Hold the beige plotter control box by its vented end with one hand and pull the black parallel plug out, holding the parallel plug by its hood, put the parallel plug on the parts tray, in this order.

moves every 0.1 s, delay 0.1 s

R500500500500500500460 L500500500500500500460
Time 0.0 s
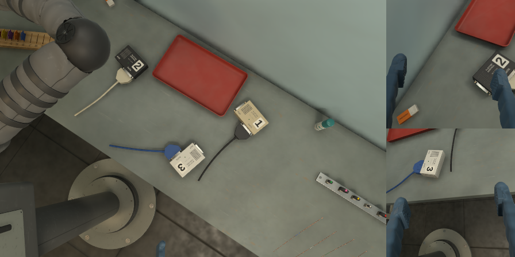C582 R494688197518567572588521458124e450677080 L433693365575565511486532406124e447624309

R501500503500500500460 L502500498501501501500
R503501507500501500460 L505501496503504502500
R507504516499502500500 L511502492508509503500
R512507525498503499460 L518503487513514505500
R515509534498504499472 L526504480519521507500
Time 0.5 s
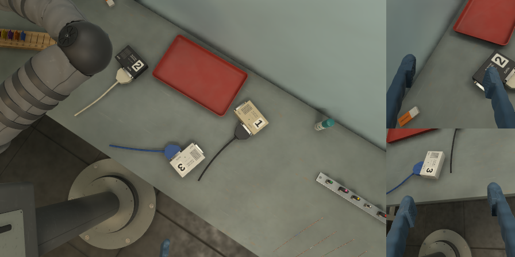C582 R495688199519567572588521457092e452677082 L435694364574566511482535408086e448624307

R517509537498505499500 L534506475523527510500
R518509539498505499500 L538507471525532511500
R518509540497506498500 L541507470526534511500
R519510540497506498500 L541507469526535510500
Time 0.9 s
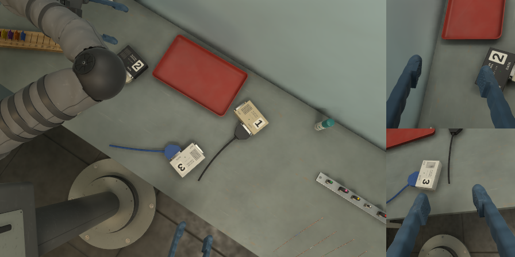C582 R500691211522569569586520453064e460679094 L445695356569572507453553429084e456627293

R518509540497507498500 L541507469526536509500e514510445
R518510539497507498500 L541507469525537509500
R518509540496507498500 L542507469524538508500
R518510540496507498500 L543507471523538508500
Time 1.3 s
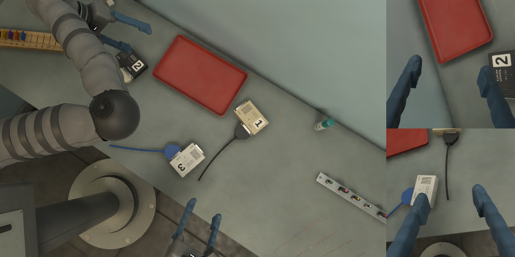C582 R507695225528571565583516446064e468680108 L459698345562578502425561474084e461631274

R518509540496507498500 L543508471522539507500
R518510539497508498500 L544507473521539507500
R518510539497508498500 L544508473520540506500e499508467
R518510539497508498500e511486543 L545508474519541505500
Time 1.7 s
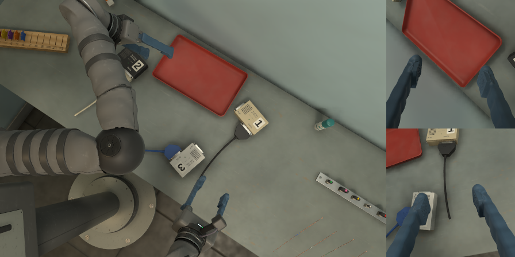C582 R513698239535573559578512439064e473678124 L474700336554584497420553527084e463636258

R518510539497507498500e512476541 L545508475518541504500
R518511539496507498500e512469540 L545508476518541504500
R519512538497507498500e510468542 L546508478517542504500
R519513538497507498500e507469544 L546509479516542503500
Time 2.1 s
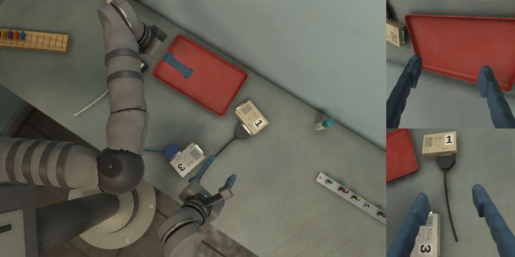C582 R519702252541575552573508432064e477672138 L490703327546588491442538572084e462638249

R519513538497507498500e503471545 L547509480515543502500
R519514537497506498500e499478548 L547510480514543501500
R519516536497506499500e496482548 L547510481513543501500
R519521531498505499500e493490544 L547510482511543501500
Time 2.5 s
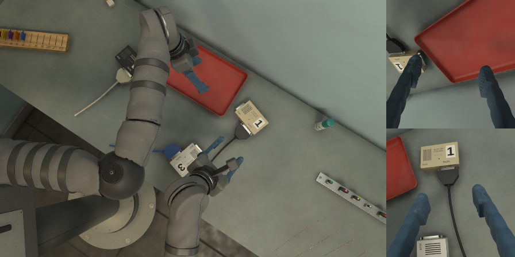C582 R526706266546576546567503426064e479662154 L506706320537592486486520597084e462640248

R517526525498505499500 L546511482510544500500
R514526517 L545513482509544499500
R509522510499503499500 L544515481508543498500
R506514504e496503509 L539517483507540498500
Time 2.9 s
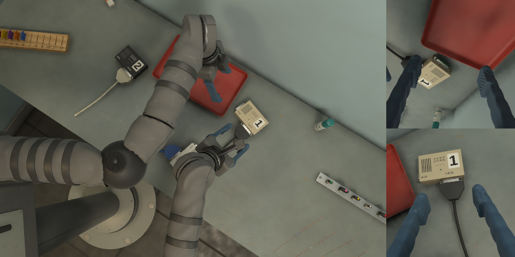C582 R531714275549577541563501422064e476660168 L522710313527594481537508593084e463642254

L531519485506535498500
L521518489504526498500
L513513492502518498500
L507508496501510498500
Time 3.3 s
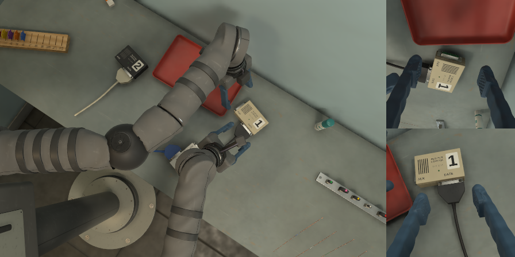C582 R533718276551577539562500421064e475661171 L533716308519596478573502568084e463646263

hold
hold
hold
L501501499500499500494
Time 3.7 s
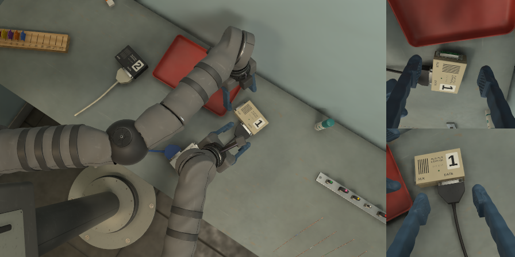C582 R533718276551577540562500421064e475661171 L535719307518596477579500561084e463647264

L503503497
L505507494
L509514489
L512521486
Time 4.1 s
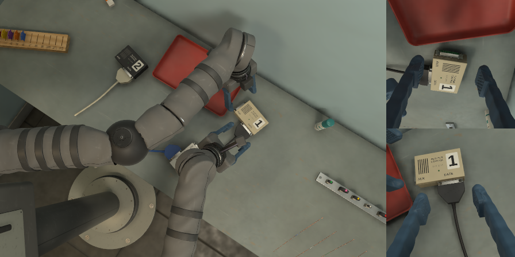C582 R533718276551577540562500421064e475661171 L536719306518596477578500562078e463648264

L510528487
L507531492
L503528496
L502522498
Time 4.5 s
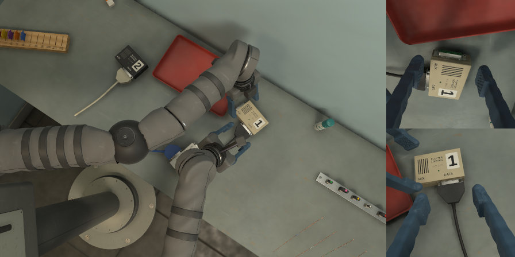C582 R533718276551577539562500421064e475661171 L539728302518596477578500562078e463653265

L501514499
L500509500
hold
hold
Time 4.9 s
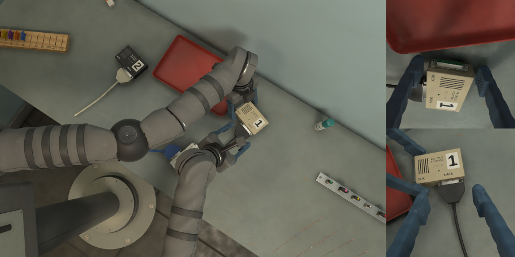C582 R533718276551577540562500421064e475661171 L540734301518596477578500562078e462657267

hold
hold
R502505502 L500500500499500500460
R504510504 L500500500499500500460
R507520507500499500500 L500500500500500500460
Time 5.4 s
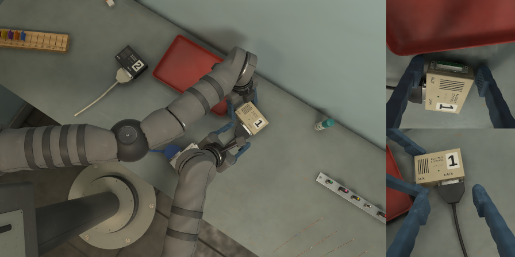C582 R533718276551577539562500421064e475661171 L540734301518596477578500562078e462657267

R509527509 L500500500500500500460
R511531509 L500500500500500500490
R510529509 L500500500500500500490
R508523507 L500500500500500500490
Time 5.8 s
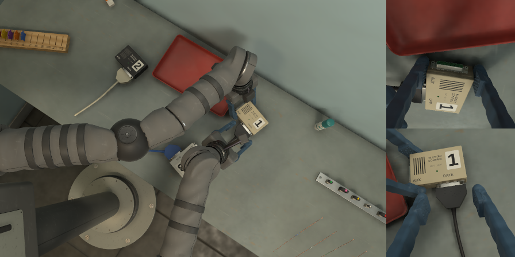C582 R536726279550577540562500422064e472666176 L540734301518596477578500562064e462657267

R506517505
R504511503
R503507502
hold
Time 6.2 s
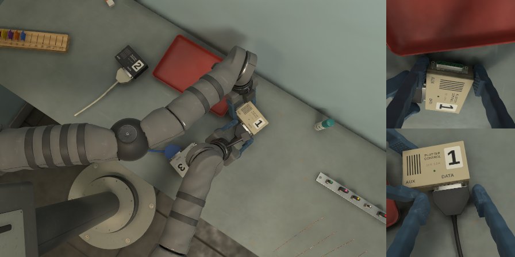C582 R538733281550577540562500422064e469669181 L540734301518596477578500562064e462657267

hold
hold
R500500500500500500460
R500500500500500500460
R500500500500500500460
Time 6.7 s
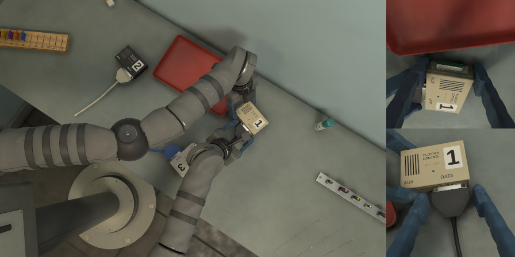C582 R539734281550577540562500422064e468670182 L540734301518596477578500562064e462657267

R500500500500500500460
R500500500500500500490
R500500500500500500490
R500500500500499500490
R498500498500497500500
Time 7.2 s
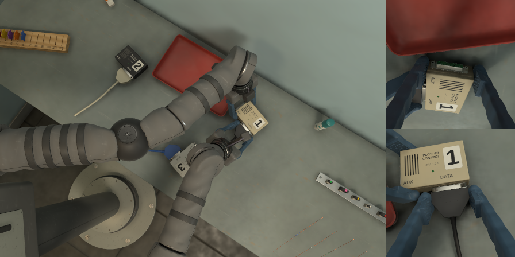C582 R539734281550577540562500422054e468670182 L540734301518596477578500562064e462657267

R496500496500494500500
R494500494500491500500
R493500493500489500500
R493500494
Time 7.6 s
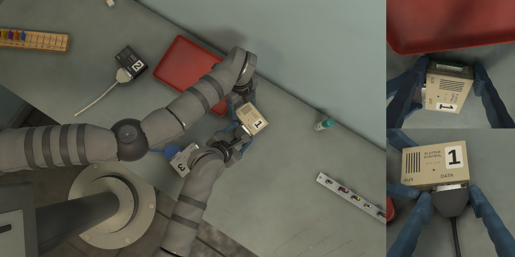C582 R538734280548576543567500426054e470670179 L539734301518596476579501561064e462657267

R494500496500497501500
R493500498500505501500
R492500499500512501500e499493507
R493500500500518501500e497488514
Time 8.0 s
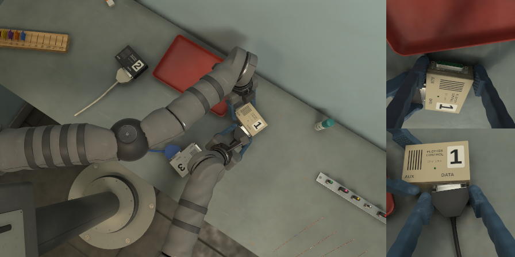C582 R537734279548576544568500426054e471671176 L539734300517596476581501559064e462657267

R494500500500520501500e496484519
R494500499500514501500e498486513
R495500498500505501500e501489503
R498499497500496500500
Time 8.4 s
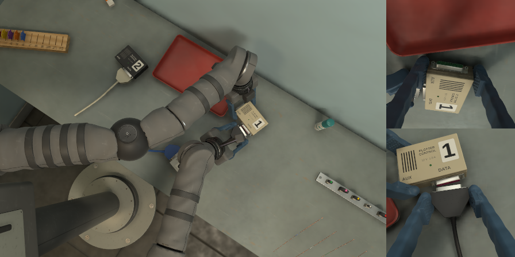C582 R536734280555576534552500415054e470667181 L540734301518596477579500562064e462657267

R500500496500490500500
R499500497500490501500
R499500497500492501500
R498500499500495500500
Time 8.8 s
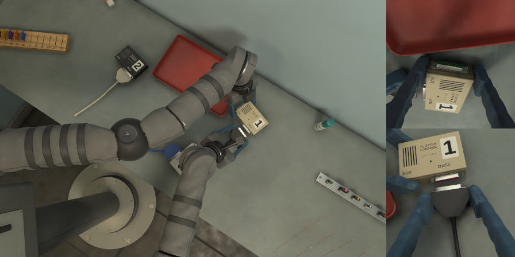C582 R535734278552576539560500420054e472666178 L540734301518596477578500562064e462657267

R499500499
R500500500500499500500
hold
R500500500
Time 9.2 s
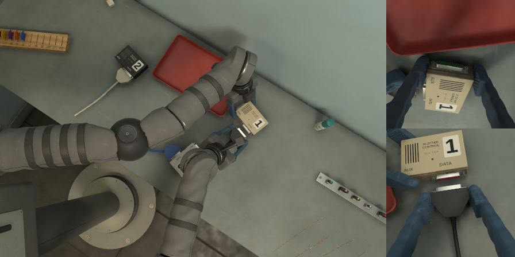C582 R535734278550576540562500422054e472666176 L540734301518596477578500562064e462657267

hold
hold
R498498497499500500500
R495497494499500501500
R490498489498500503500
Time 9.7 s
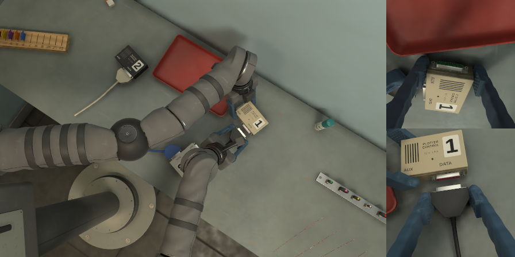C582 R535734278550577540562500422054e472666176 L540734301518596477578500562064e462657267

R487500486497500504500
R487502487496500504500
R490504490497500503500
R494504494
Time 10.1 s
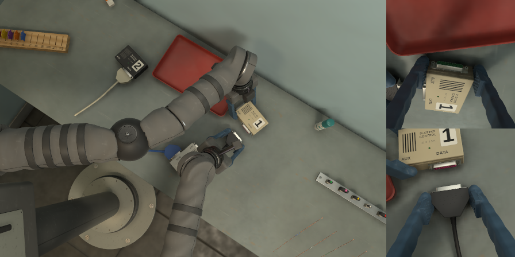C582 R531733274548579538562500422054e474664172 L540734301518596477578500562064e462657267

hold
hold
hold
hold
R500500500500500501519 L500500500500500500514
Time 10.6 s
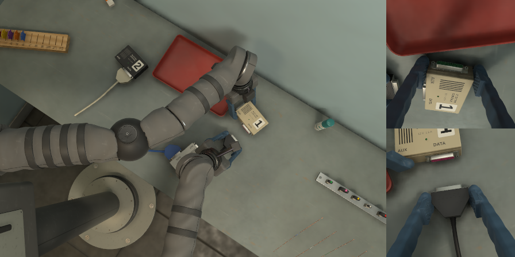C582 R530734272546581537562500422054e475664171 L540734301518596477578500562064e462657267

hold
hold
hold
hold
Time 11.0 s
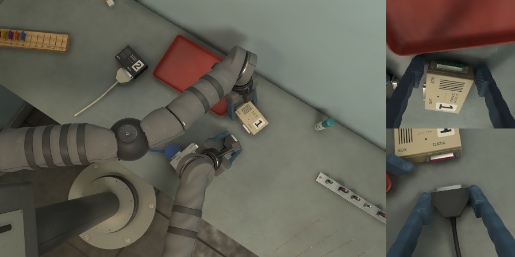C582 R530734272546581537562500422054e475664171 L540734301518596477578500562078e462657267

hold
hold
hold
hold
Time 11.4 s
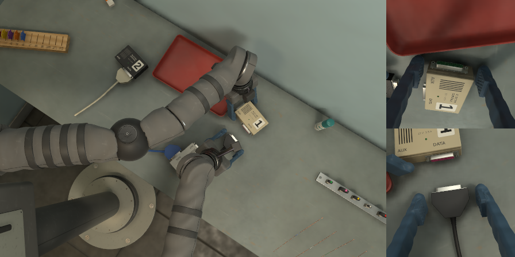C582 R530734272546581537562500422073e475664171 L540734301518596477578500562078e462657267

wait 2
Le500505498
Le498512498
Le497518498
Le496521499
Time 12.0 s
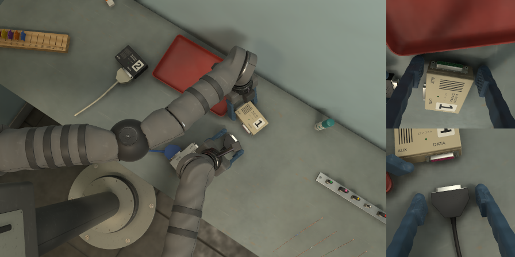C582 R530734272546581537562500422073e475664171 L540734301518596477578500562078e462658267

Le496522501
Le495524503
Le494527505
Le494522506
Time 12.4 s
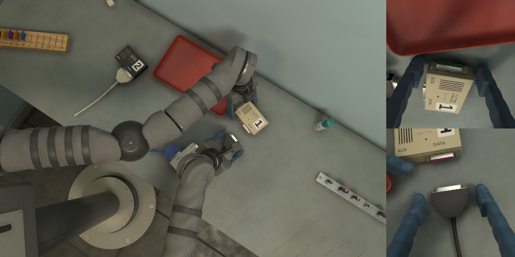C582 R530734272546581537562500422073e475664171 L540734302518596477578500562078e461665267

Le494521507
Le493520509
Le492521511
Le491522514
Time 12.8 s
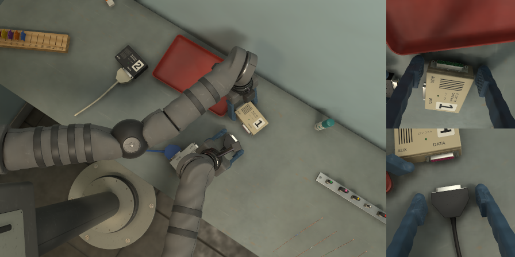C582 R530734272546581537562500422073e475664171 L540734302518596477578500562078e459672269

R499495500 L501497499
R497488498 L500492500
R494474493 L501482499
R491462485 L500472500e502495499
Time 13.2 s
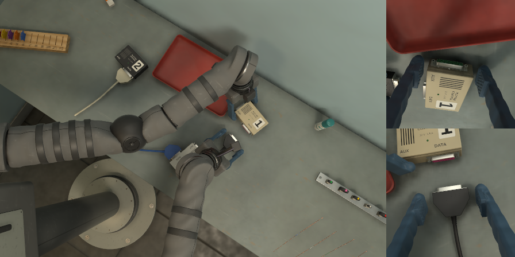C582 R529732272546581537562500422073e475663170 L540733301518596477578500562078e457676273

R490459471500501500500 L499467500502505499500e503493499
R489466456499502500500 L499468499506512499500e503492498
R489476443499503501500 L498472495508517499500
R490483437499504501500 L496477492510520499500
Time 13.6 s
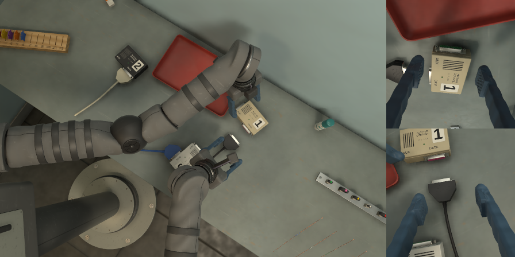C582 R526719262547581536561500421073e479654160 L540722301517596479583497556078e458674272

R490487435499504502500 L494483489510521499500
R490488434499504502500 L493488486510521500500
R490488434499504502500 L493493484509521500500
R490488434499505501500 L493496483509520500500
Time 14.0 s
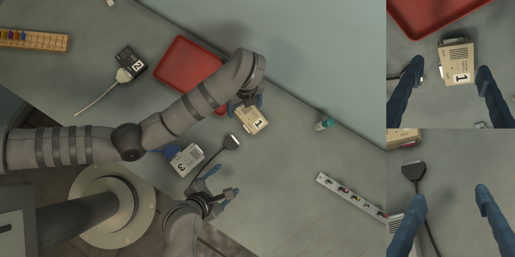C582 R522714240548581534557500418073e481648139 L538716297514598487594491533078e458675267

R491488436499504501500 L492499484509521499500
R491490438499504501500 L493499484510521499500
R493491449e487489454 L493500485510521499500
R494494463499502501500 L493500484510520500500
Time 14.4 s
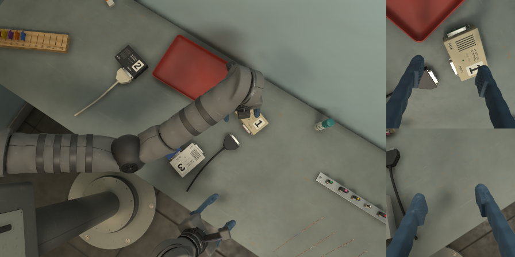C582 R519710216549581531553500415073e477644114 L535715291514599496599486504078e456681258

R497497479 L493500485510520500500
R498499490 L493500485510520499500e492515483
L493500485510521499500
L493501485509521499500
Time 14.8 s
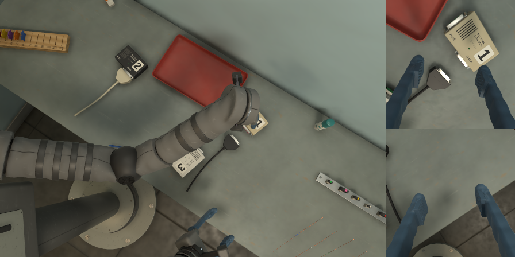C582 R518709210549582530552500415073e475643109 L533715287515599504597486482078e454684253

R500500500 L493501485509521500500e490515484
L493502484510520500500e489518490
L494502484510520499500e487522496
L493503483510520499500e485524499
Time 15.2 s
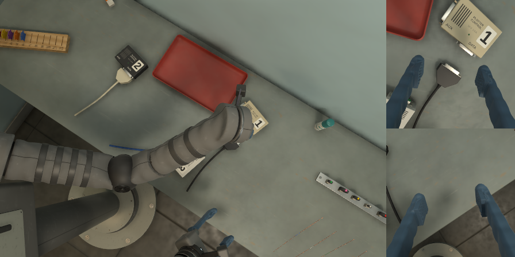C582 R518709210549582530552500415073e475642109 L530716281517598511590489457078e451690248

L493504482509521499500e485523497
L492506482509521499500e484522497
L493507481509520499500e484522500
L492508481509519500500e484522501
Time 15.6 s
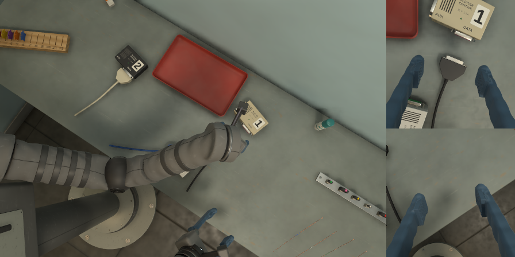C582 R518709210549582530552500415073e475642109 L528717275523596518576494435078e445698246

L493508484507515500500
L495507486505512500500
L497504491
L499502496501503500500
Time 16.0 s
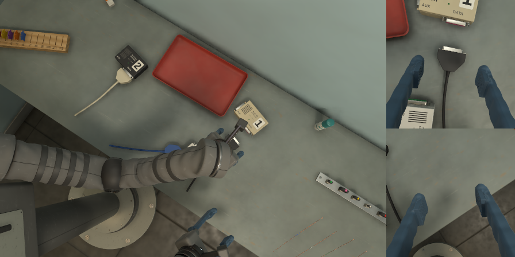C582 R518709210549582530552500415073e475642109 L526720270527594521563500423078e440705246

hold
L500500500
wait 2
L501504502
L503511504500501500500e498504510
L506522507e496509519
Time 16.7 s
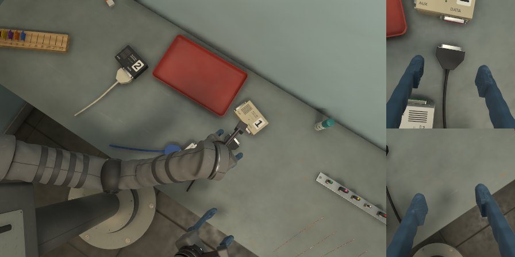C582 R518709210549582530552500415073e475642109 L526720269527594521562500422078e440705245

L509532509e495510519
L510534509
L509529507499501500500
L506519505
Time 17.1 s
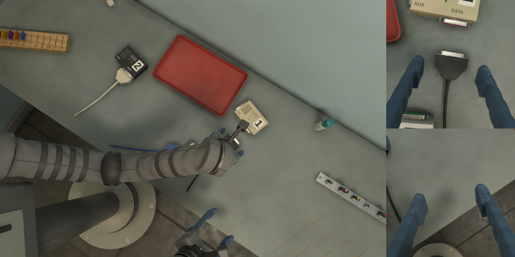C582 R518709210549582530552500415073e475642109 L528729272526594522562501421078e438708251

L504512503
L502506502
hold
L500501500
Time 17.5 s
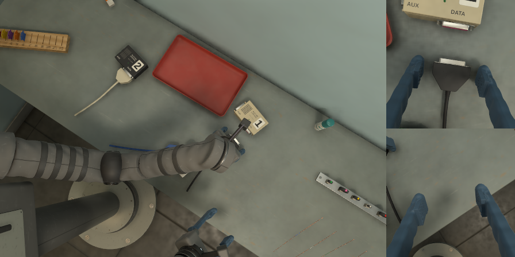C582 R518709210549582530552500415073e475642109 L530734273527594521561500421078e438709251

hold
hold
L500500500500500500460
L500500500500500500460
L500500500500500500460
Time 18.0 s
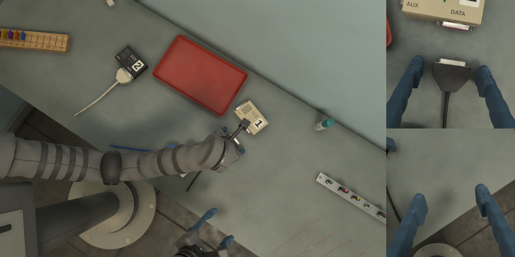C582 R518709210549582530552500415073e475642109 L530735273527594521561500421078e437709251

L500500500500500500460
L500500500500500500490
L500500500500500500490
L500498500500500500490
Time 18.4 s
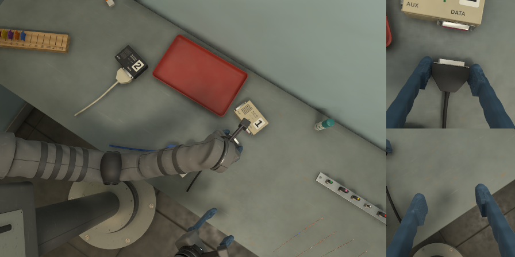C582 R518709210549582530552500415073e475642109 L530735273527594521561500421053e437709251

L500491502
L500480504
L499465508500502500500
L498456513500506500500
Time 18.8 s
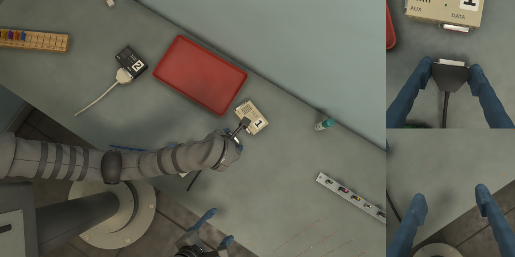C582 R518709210549582530552500415073e475642109 L530731274527594521561500421053e438708252

L497456519500513500500e512489526
L496464525500519500500
L496475528500522501500
L496483530500523500500
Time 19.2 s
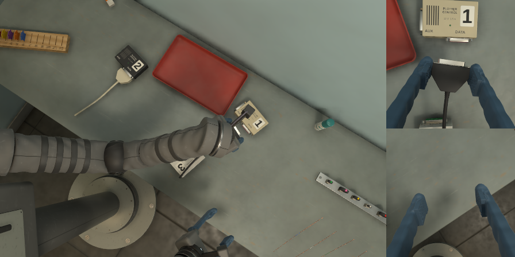C582 R518709210549582530552500415073e475642109 L529717281530594516548500412053e442705259

L496490531500523500500
L496494530500524500500
L496496530500524500500
L496498529500524500500
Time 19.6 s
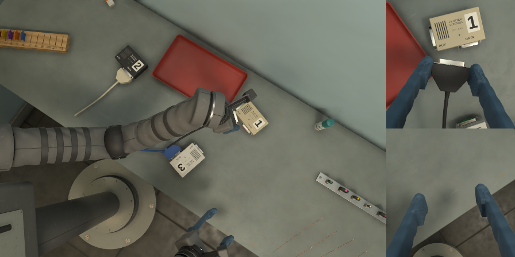C582 R518709210549582530552500415073e475642109 L527713291533594508522500402053e442704270

L495499530500523500500
L495500530499523500500
L495500530500523500500
L495502531500524500500
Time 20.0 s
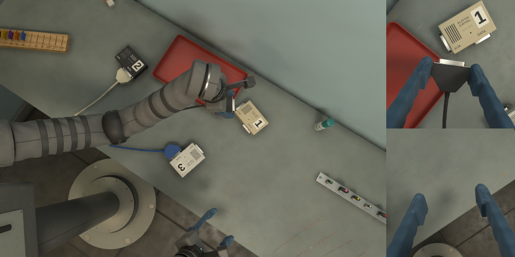C582 R518709210549582530552500415073e475642109 L526713301534594498494500400053e441703281

L494505532500524500500
L494511533500523500500
L495520531500521500500
L496527525500517499500
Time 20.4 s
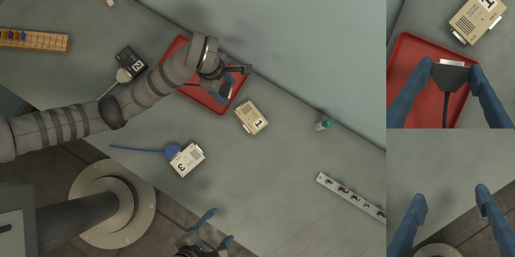C582 R518709210549582530552500415073e475642109 L524715312532594489466500406053e439700291

L497528518500511499500
L498523511
L499514505
hold
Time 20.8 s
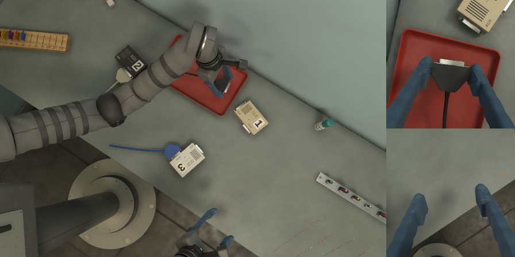C582 R518709210549582530552500415073e475642109 L523724318531594484454500411053e438701294

hold
hold
L500507500500500501500
L500514500
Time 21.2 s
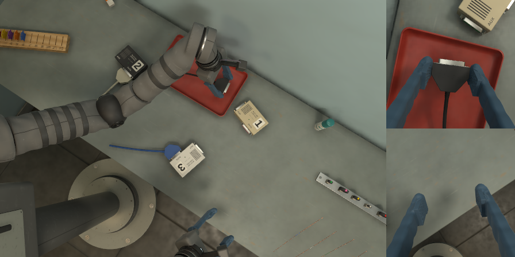C582 R518709210549582530552500415073e475642109 L523725318531594485454500411053e437701293

L500520500
L500521500501500501500
L500517500
L500512500
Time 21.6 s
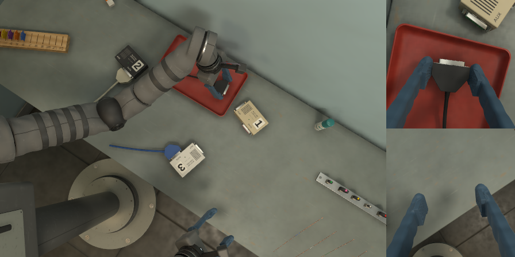C582 R518709210549582530552500415073e475642109 L523731319530594485454500411053e437703291

hold
hold
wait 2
L500500500499500500521
hold
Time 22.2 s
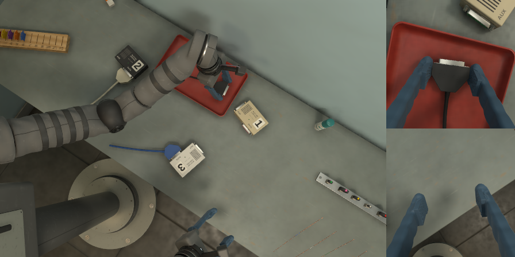C582 R518709210549582530552500415073e475642109 L523734319529594485454500411053e437704290

hold
hold
hold
hold
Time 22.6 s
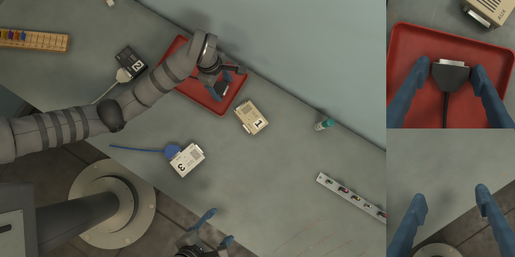C582 R518709210549582530552500415073e475642109 L523734319529594484454500411074e437703290

L500496500
L500489500
L497475499
L493460498
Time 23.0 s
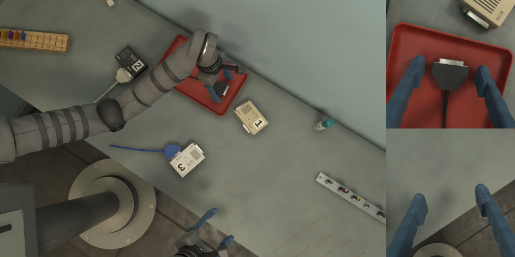C582 R518709210549582530552500415073e475642109 L523732319529594484454500411074e437703290

L485450495e491492531
L475448491e482494541
L470456488
L473469489
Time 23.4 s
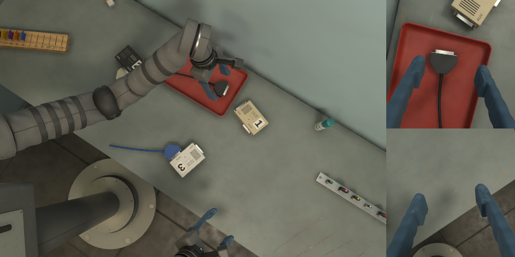C582 R518709210549582530552500415073e475642109 L517715317530594486454501411074e435701299

L482482492
L491492496499500501500
hold
hold
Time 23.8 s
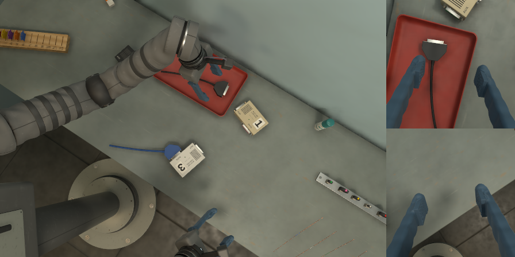C582 R518709210549582530552500415073e475642109 L511709314530594485454500411074e429700308

hold
hold
hold
hold
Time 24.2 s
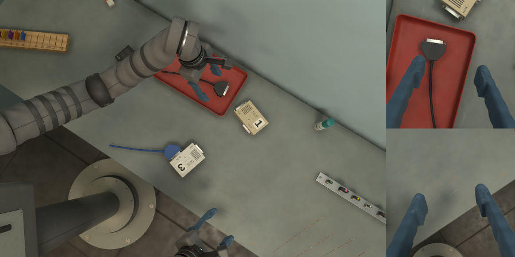C582 R518709210549582530552500415073e475642109 L511709314529594485454500411074e429700308

hold
hold
hold
hold
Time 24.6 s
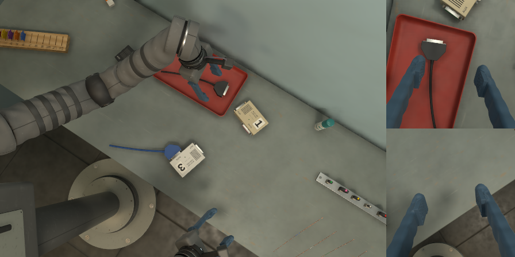C582 R518709210549582530552500415073e475642109 L511709314529594485454500411074e429700308

hold
hold
hold
hold
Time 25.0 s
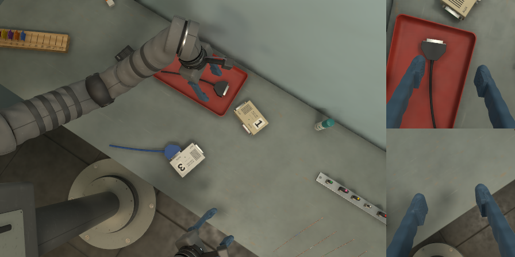C582 R518709210549582530552500415073e475642109 L511709314529594485454500411074e429700308

done
